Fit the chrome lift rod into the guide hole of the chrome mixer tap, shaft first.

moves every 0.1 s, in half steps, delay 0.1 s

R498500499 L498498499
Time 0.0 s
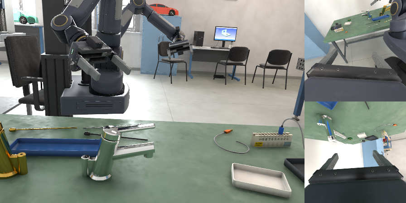C517 R478532412572546449558500582110e462448488 L542534579501538408405528511110e476468638

R499500502500498500500
R506504506499494502500
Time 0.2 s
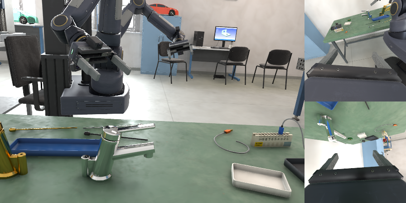C517 R478532412573546449557500582110e462448488 L542533579501538408405528511110e476468638

R519512514501484504500
R533522527501472509500
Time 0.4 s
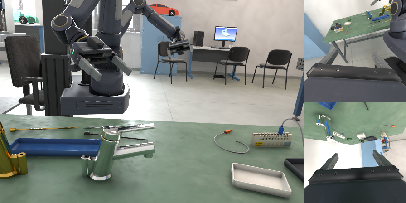C517 R480533414574547453553501585110e462448487 L542533579501538408405528511110e476468638

R542530538503462511500
R553536552502450513500
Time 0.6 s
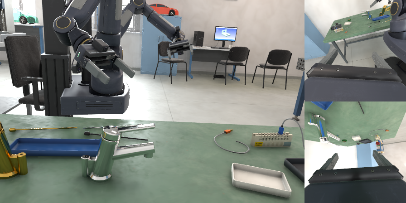C517 R484536418578551464541502591110e462448485 L542533579501538408405528511110e476468638

R557542566502440515500
R555546580501428517500
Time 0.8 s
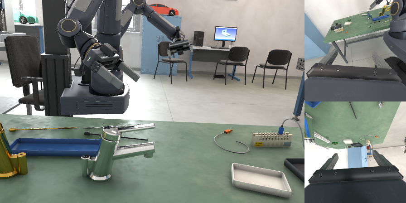C517 R491541424581555481520503598110e462449482 L542533579501538408405528511110e476468638

R549548593501418517500
R537546602500412515500
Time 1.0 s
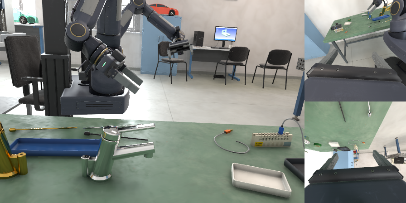C517 R497546434579561506490504599110e462450478 L542533579501538408405528511110e476468638

R522544610498404512500
R504542608499398510500
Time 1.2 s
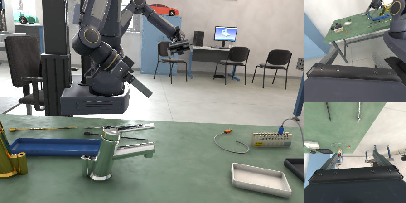C517 R500551446569565532456503590110e463451475 L542533579501538408405528511110e476468638

R487538603500390508500
R471534592500386506500
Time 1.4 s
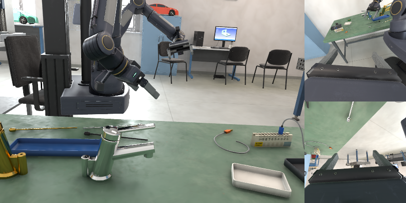C517 R499556457549567556424502565110e465453470 L542533579501538408405528511110e476468638

R456528572501384504500e536522465
R447522550503382503500
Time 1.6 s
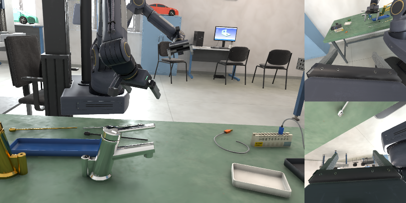C517 R495559465520567571404500527110e469456466 L542533579501538408405528511110e476468638

R446518525504386501500
R449516501506386500500
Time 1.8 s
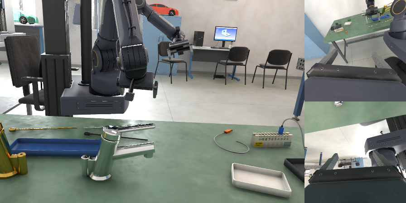C517 R489561468488566574401500484110e473458463 L542533579501538408404528511110e476468638

R462512480506392502500
R476508463505396504500
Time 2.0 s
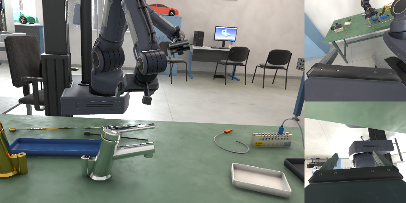C517 R485563466459564565415500447110e478461461 L542533579501538408405528511110e476468638

R490504451503402503500
R507502445503410503500
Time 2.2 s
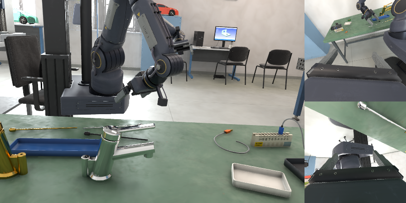C517 R484563461438563547440501420110e483463460 L542533579501538408404528511110e476468638

R522500444503416505500
R533498448501424504500
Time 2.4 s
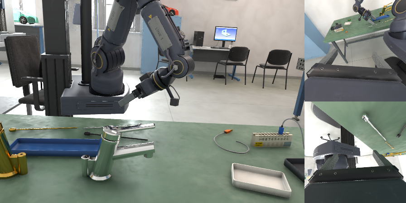C517 R486563455425561525469501405110e487465460 L542533579501538408405528511110e476468638

R537496455501436504500e540512513
R537494463498446506500e536510513
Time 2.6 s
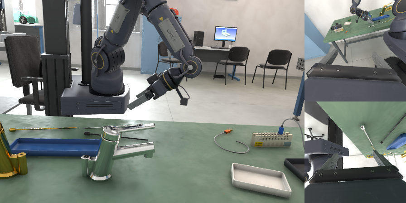C517 R490563450420560506494501400110e491466461 L542533579501538408405528511110e476468638

R537496470498456506500
R532496479499466504500
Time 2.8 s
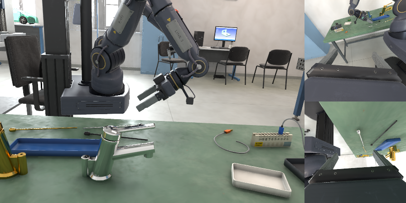C517 R495563447419558492510501401110e495467462 L542533579501538408405528511110e476468638

R521496486499476502500
R511496493498486499500
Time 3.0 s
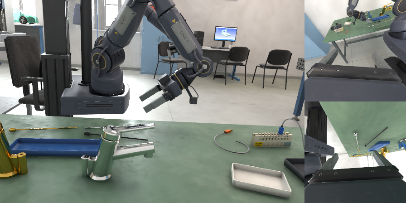C517 R497562445420557484520501402110e496468463 L542533579501538408404528511110e476468638

hold
R500498500500500500500
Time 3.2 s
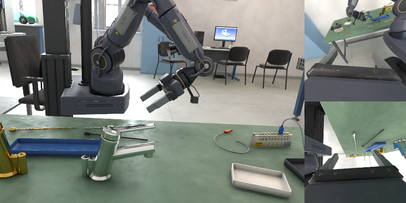C517 R498562445420557482522500403110e496468463 L542533579501538408405528511110e476468638

hold
hold
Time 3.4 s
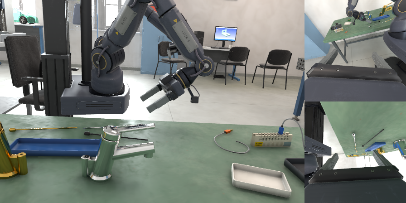C517 R498562444420557482522500402110e496468463 L542533579501538408405528511110e476468638

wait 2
R495498503
hold
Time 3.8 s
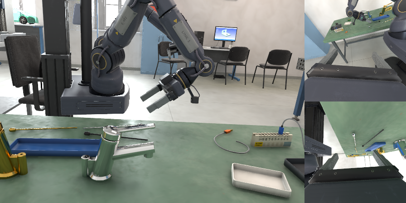C517 R498562444420557482522500402110e496468463 L542533579501538408405528511110e476468638

hold
R498500499500500500460
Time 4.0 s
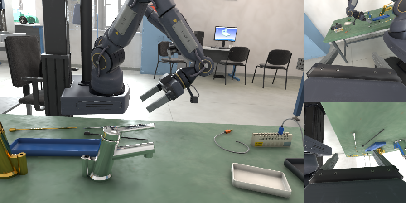C517 R498562445420557482522500402110e496468463 L542533579501538408405528511110e476468638

R498504499500500500460
R497508501500500500460
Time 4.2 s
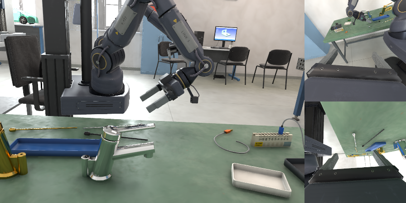C517 R498563445420557482522500402103e496468463 L542533579501538408405528511110e476468638

R497514501500500500460
R497520501500500500460
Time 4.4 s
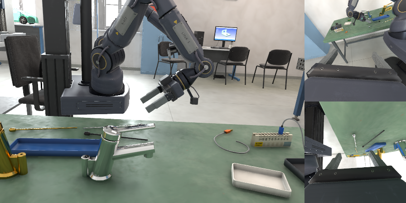C517 R498564445420557482522500402074e497469462 L542533579501538408405528511110e476468638

R498522499500500500460
R498520499500500500462
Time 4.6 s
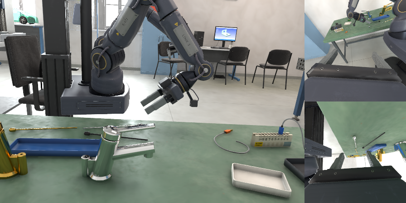C517 R498567445420557482522500402066e499470462 L542533579501538408405528511110e476468638

R497512501
R499508502
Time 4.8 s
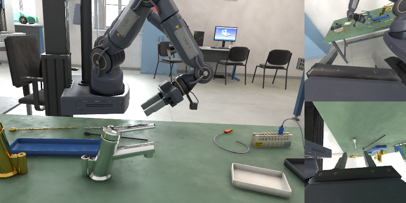C517 R498568445420557482522500402037e500471461 L542533579501538408405528511110e476468638

hold
hold
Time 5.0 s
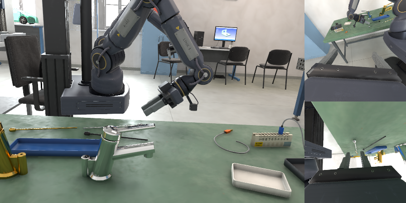C517 R498569445420557482522500402032e500472461 L542533579501538408405528511110e476468638

R498500499
hold
hold
R497498501
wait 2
R490510499
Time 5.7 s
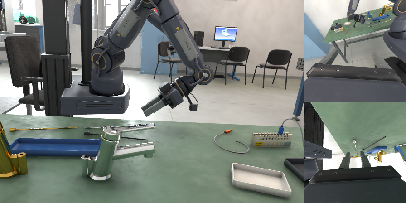C517 R498569445420557482522500402032e500472461 L542533579501538408405528511110e476468638

R482524497499500497500
R480536496
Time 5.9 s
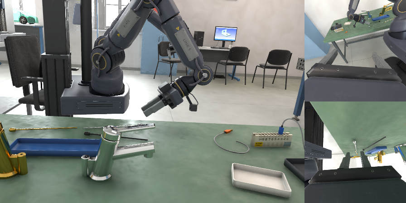C517 R497571444420557482522500402032e501472461 L542533579501538408405528511110e476468638

R482542497
R488538498
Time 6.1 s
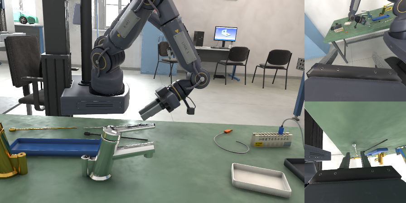C517 R495575444420558482522500402032e503475460 L542533579501538408405528511110e476468638

R492532500
R496522501
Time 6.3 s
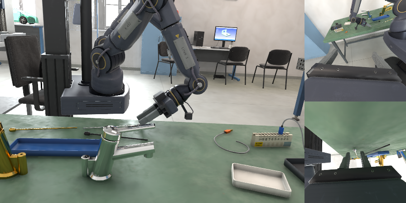C517 R494579444420557482522500402032e504477459 L542533579501538408405528511110e476468638

R497514501
R497510501501500498468
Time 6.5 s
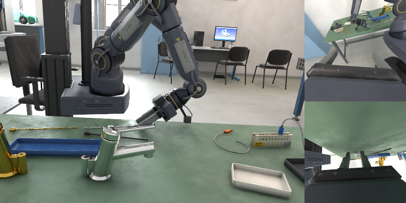C517 R494581444420557482522500402032e505478458 L542533579501538408405528511110e476467638

hold
hold
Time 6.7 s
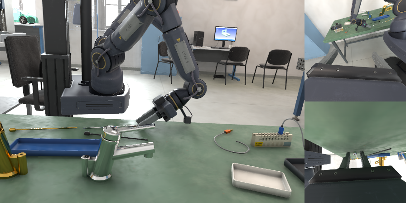C517 R494581444420557482522500402032e505478458 L541533579501538408405528511110e476468638

hold
hold
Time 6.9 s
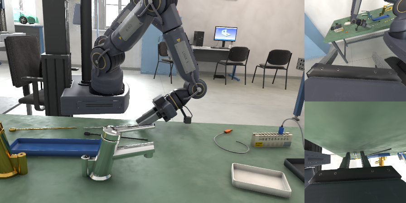C517 R494581444419556482521500402023e505478459 L542534579501538408405528511110e476468638

hold
hold
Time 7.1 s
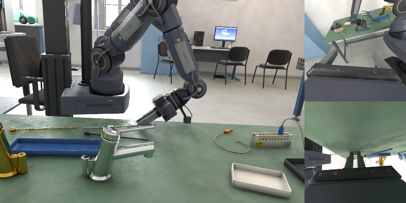C517 R494581445419556483521500402011e505478459 L541534580501538408405528511110e476468638

hold
R497488491
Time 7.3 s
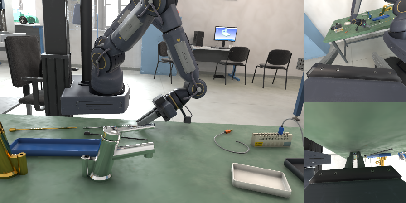C517 R494581445419556483521500402011e505478459 L541533579501538408405528511110e476468638

R493462487496502492500
R488426486492510485500
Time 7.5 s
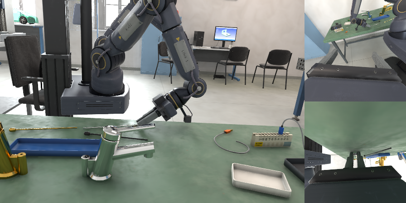C517 R493577443421558482521499402010e502474459 L542534579501538408404528511110e476468638

R486406483488518479500
R483406480485522474500
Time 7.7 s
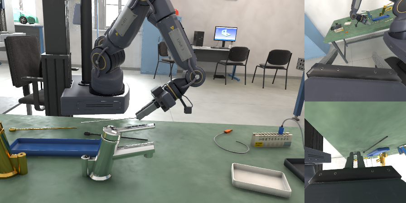C517 R492568441425564485514493401010e492466462 L542533579501538408405528511110e476468638

R480410477483522474500
R477416472483522474500
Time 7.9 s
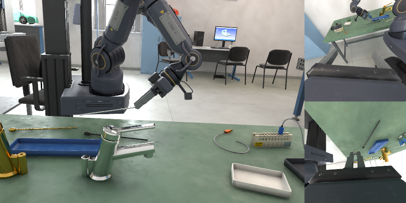C517 R490558438430571486505486401010e482459466 L541533579501538408405528511110e476468638

R477422468484522472500
R474430463484522472500
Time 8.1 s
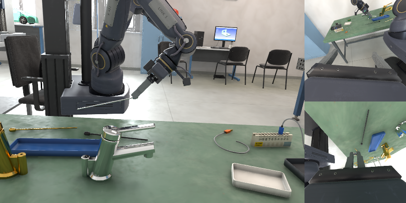C517 R488550435437577487495480402010e472454470 L542533579501538408405528511110e476468638

R473434460483522474500
R471440459483524474500
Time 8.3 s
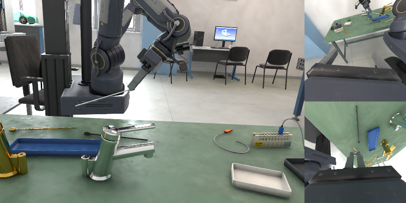C517 R485543431444582488485475404010e464451474 L542533579501538408405528511110e476468638

R471446458484522472500
R469452452484522472500
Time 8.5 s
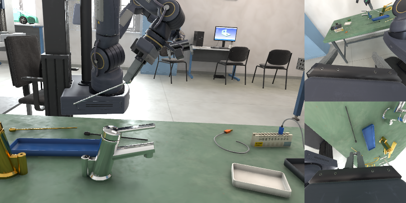C517 R482537426452587487474472408010e457450479 L542533579501538408405528511110e476468638

R469456452483522474500
R467460450483522474500
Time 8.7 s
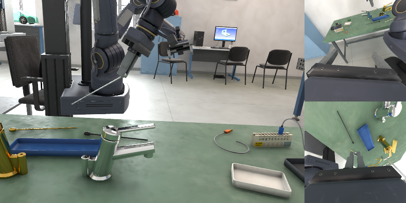C517 R479532421460590485463470412010e453449482 L542533579501538408405528511110e476468638

R468464448484522472500
R466468447484522472500
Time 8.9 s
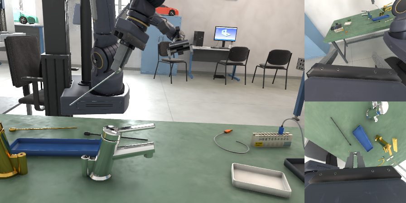C517 R476529415468593483453469417010e450448485 L542533579501538408405528511110e476468638

R467470446484522472500
R467474446483522474500
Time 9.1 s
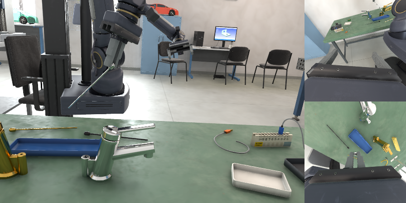C517 R472525409477595480443470424010e449448486 L542533579501538408405528511110e476468638

R469478444483522474500e503498511
R469482446484522472500
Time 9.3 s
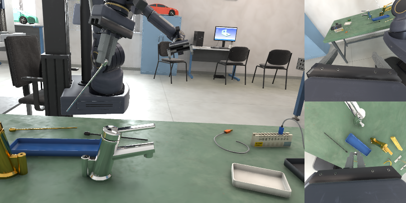C517 R469523403484596476434471430010e449448488 L542533579501538408405528511110e476468638

R469484444484522472500
R473488445483520474500
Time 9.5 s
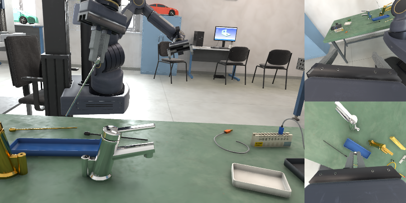C517 R466521397492595471426475438010e450448488 L542533579501538408405528511110e476468638

R473490445483522474500
R477494453485520474500
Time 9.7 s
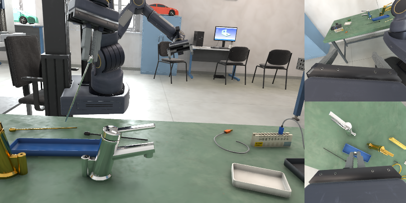C517 R464520391499594466419479446010e451448487 L542533579501538408405528511110e476468638

R481496460488516479500
R488496471490510486500
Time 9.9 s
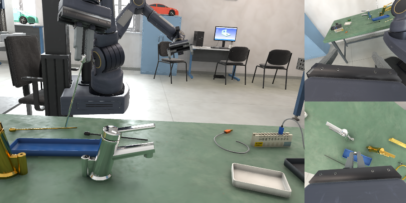C517 R462520387504592461414484452010e452448485 L542533579501538408405528511110e476468638

R491496481492508491500
R494498492497504495500
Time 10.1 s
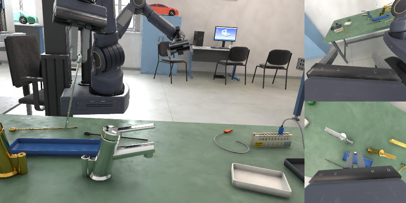C517 R461520385506591458412485455010e452448485 L542533579501538408405528511110e476468638

hold
hold
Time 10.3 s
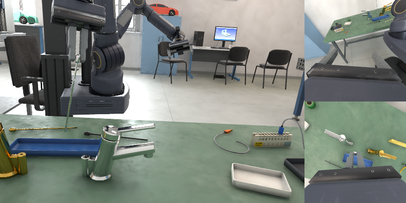C517 R461520384507591458412486455010e452448484 L542533579501538408405528511110e476468638

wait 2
R504498487497504495500
R512498468495508490500
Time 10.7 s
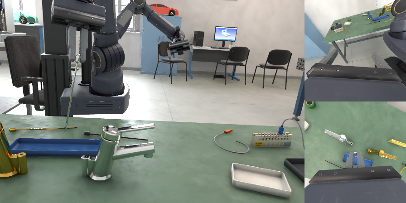C517 R461520384507591458412486455010e453448484 L542533579501538408405528511110e476468638

R521502452492512485500
R526506445490514480500
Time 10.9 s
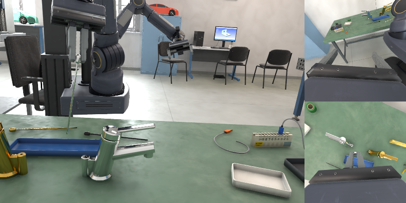C517 R463520380509589456409489459010e456449480 L542533579501538408405528511110e476468638

R523508455490514478500
R516510469491512482500
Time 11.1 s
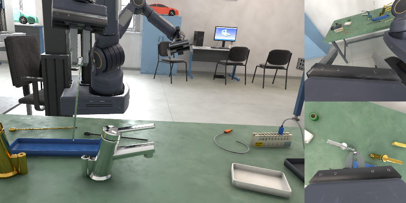C517 R466521374514587452407495464010e461450477 L542533579501538408405528511110e476468638

R507510485493510487500
R504506493496506492500
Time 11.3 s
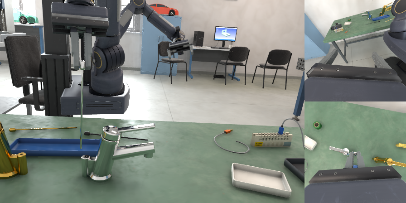C517 R468522371517585449405500468010e462451476 L542533579501538408405528511110e476468638

R501502498497502495500
hold
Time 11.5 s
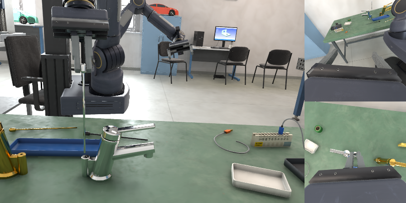C517 R468523370518583448405502470010e462451476 L542533579501538408405528511110e476468638

R497500501
hold
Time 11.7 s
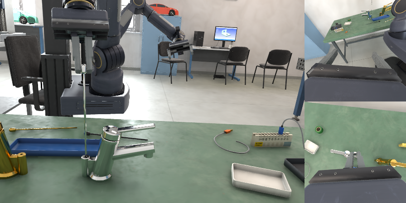C517 R468523370518583448405502470010e462451476 L542533579501538408405528511110e476468638

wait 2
R497500501
hold
R497504501
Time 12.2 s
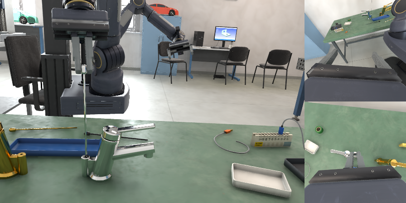C517 R468523370518583448405502470010e462451476 L542533579501538408405528511110e476468638

R497508501
R497510501
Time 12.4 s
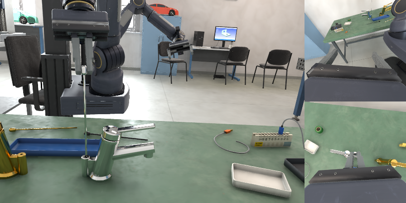C517 R468524370518583448405502470010e463451475 L542533579501538408405528511110e476468638

R496510501
R497508501
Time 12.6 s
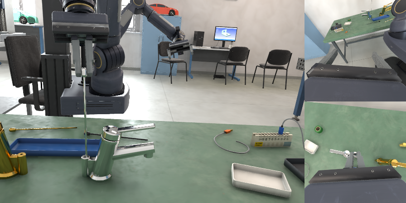C517 R468525370518583447405502470010e463451475 L542533579501538408405528511110e476468638

hold
hold
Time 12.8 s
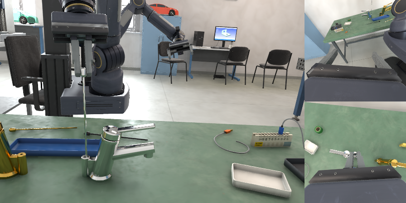C517 R468525370518583447405502470010e463451475 L542533579501538408405528511110e476468638

R500502500
R500496500
R501492498
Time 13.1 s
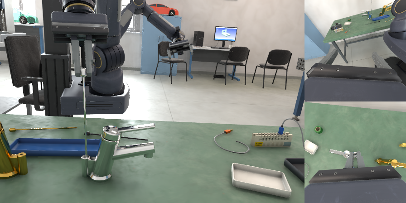C517 R468525370518583447405502470010e463451475 L542534579501538408404528511110e476468638

R499490497
hold
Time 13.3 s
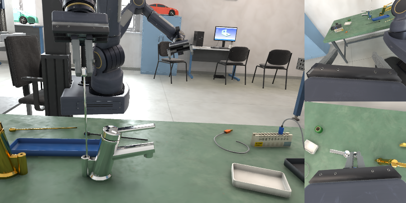C517 R468524370518583448405502470010e463451475 L542533579501538408404528511110e476468638

hold
hold
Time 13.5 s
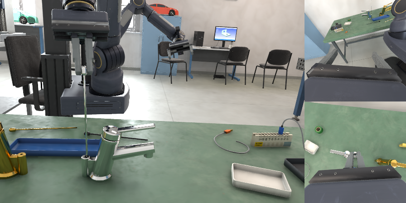C517 R468524370518583448405502470010e463451475 L542533579501538408405528511110e476468638

R497498501499500502500
R495500503
R495502503
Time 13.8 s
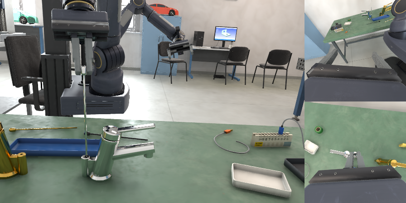C517 R468524370518583448405501470010e463451475 L542533579501538408405528511110e476468638

R497506503
R497510501
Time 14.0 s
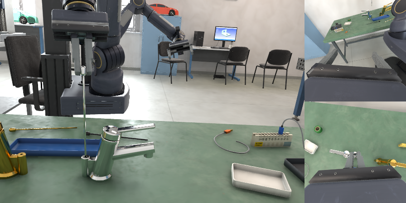C517 R468524370518583448405501470010e463451475 L542533579501538408405528511110e476468638

R497510501
R497506501
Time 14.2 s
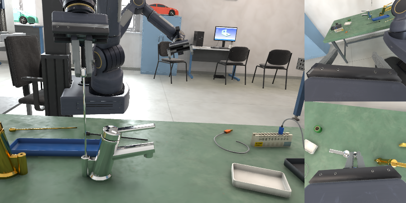C517 R468525370517583448405501470010e463451475 L542533579501538408405528511110e476468638

hold
hold
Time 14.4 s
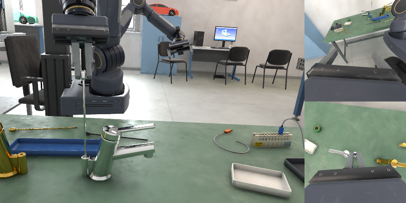C517 R468526370517583447405501470010e463451475 L542533579501538408405528511110e476468638

hold
R497512501
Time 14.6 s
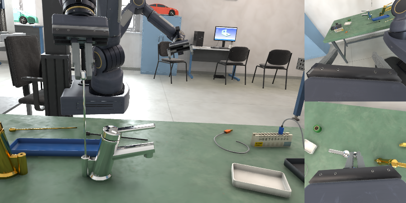C517 R468526370517583448405501470010e463451475 L542533579501538408405528511110e476468638

R497530501
R498554499
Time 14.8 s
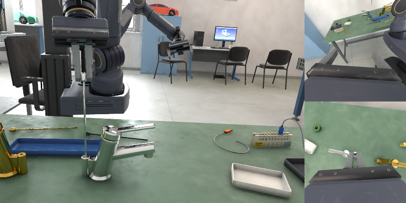C517 R468529370518583447405501470010e465452474 L542533579501538408405528511110e476468638

R498574499
R497586501
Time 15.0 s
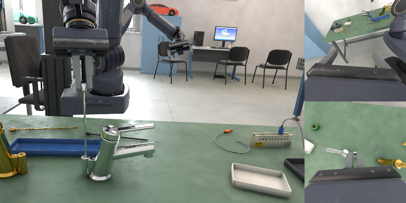C517 R468537370518583448405501470010e468454470 L542533579501538408405528511110e476468638

R497584501
R497584501
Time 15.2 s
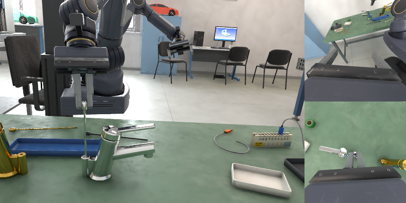C517 R468546370517583448405501470010e472456466 L542533579501538408405528511110e476468638

R497586501
R497582501
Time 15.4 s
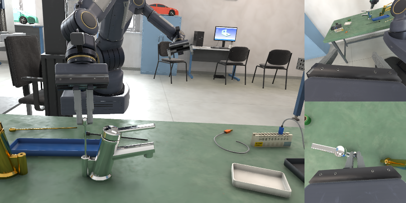C517 R468556370517583448405501470010e475460461 L542533579501538408405528511110e476468638

R497572501
R497556501
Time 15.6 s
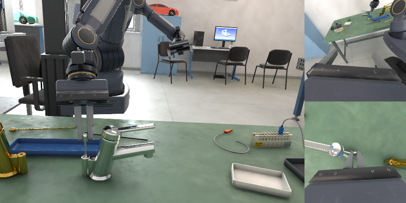C517 R468564370517583448405501470011e476463456 L542533579501538408405528511110e476468638

R497538501
R497522501
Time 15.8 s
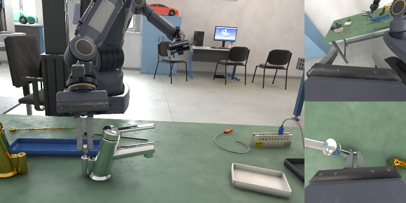C517 R468569370517583448405501470010e477465454 L542533579501538408405528511110e476468638

R497510501
hold
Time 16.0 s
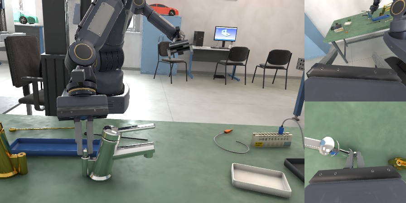C517 R468570370517583447405501470010e477466453 L542533579501538408405528511110e476468638

hold
R500502500
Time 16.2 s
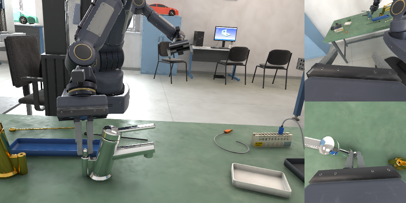C517 R468570370517583447405501470010e477466453 L542533579501538408405528511110e476468638

R500500500500500500511
hold
R498498499
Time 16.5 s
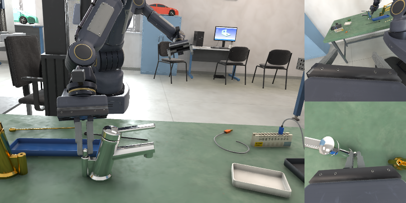C517 R468570370517583447404501470010e477465453 L542533579501538408405528511110e476468638

hold
hold
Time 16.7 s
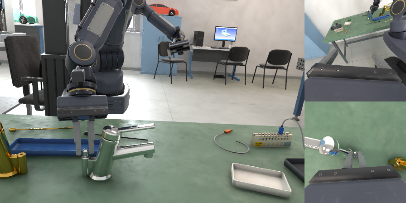C517 R468570370517583447405501470021e477466453 L542533579501538408404528511110e476468638

hold
R499496504
R496484511
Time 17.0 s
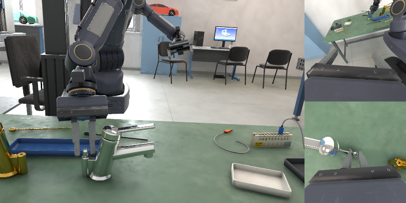C517 R468570370517583447405501470021e477465453 L542533579501538408405528511110e476468638

R492470520
R484450537
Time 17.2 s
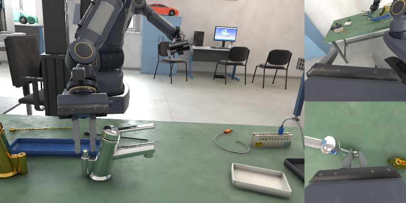C517 R467567372517583447405501470021e475463456 L542533579501538408405528511110e476468638

R482438551500500500529
R479434560
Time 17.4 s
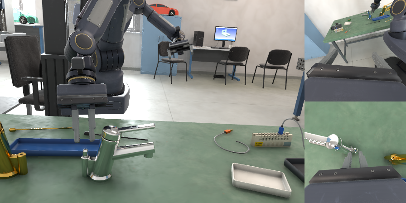C517 R466560377517583447405501470021e472458463 L542533579501538408404528511110e476468638

R478438562
R483454549
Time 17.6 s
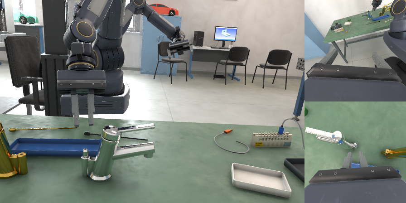C517 R464554384517583447405501470027e466453472 L542533579501538408404528511110e476468638

R485470535
R492488518
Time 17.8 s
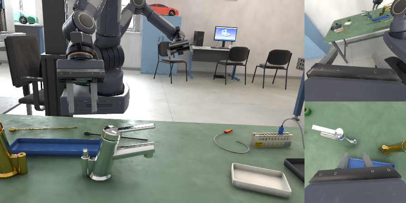C517 R462550388517583447405501470050e461450477 L542533579501538408405528511110e476468638

hold
hold
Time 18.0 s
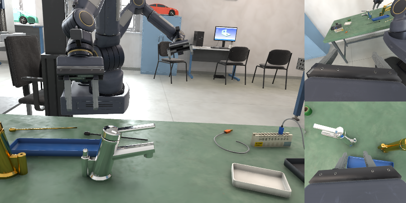C517 R462550389517583447405501470050e460450478 L542533579501538408405528511110e476468638

hold
R498498499
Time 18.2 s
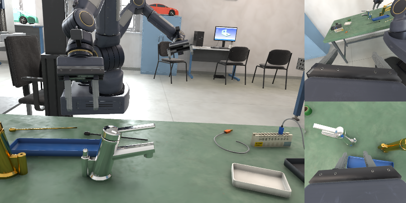C517 R462550389517583447405501470050e460450478 L542533579501538408405528511110e476468638

hold
hold
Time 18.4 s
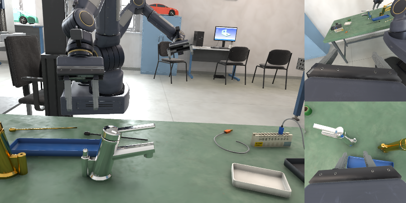C517 R462550389517583447405501470050e460450478 L542533579501538408405528511110e476468638

hold
hold
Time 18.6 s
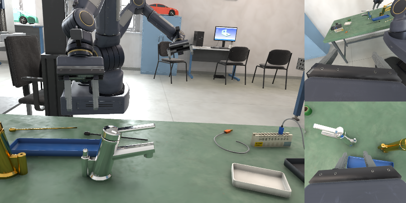C517 R462550389517583447405501470050e460450478 L542533579501538408405528511110e476468638

hold
hold
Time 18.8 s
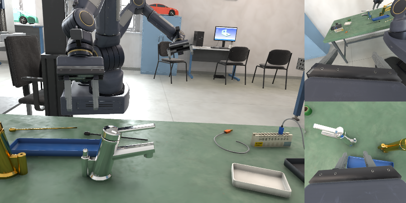C517 R462550389517583447405501470050e460450478 L542533579501538408405528511110e476468638

done
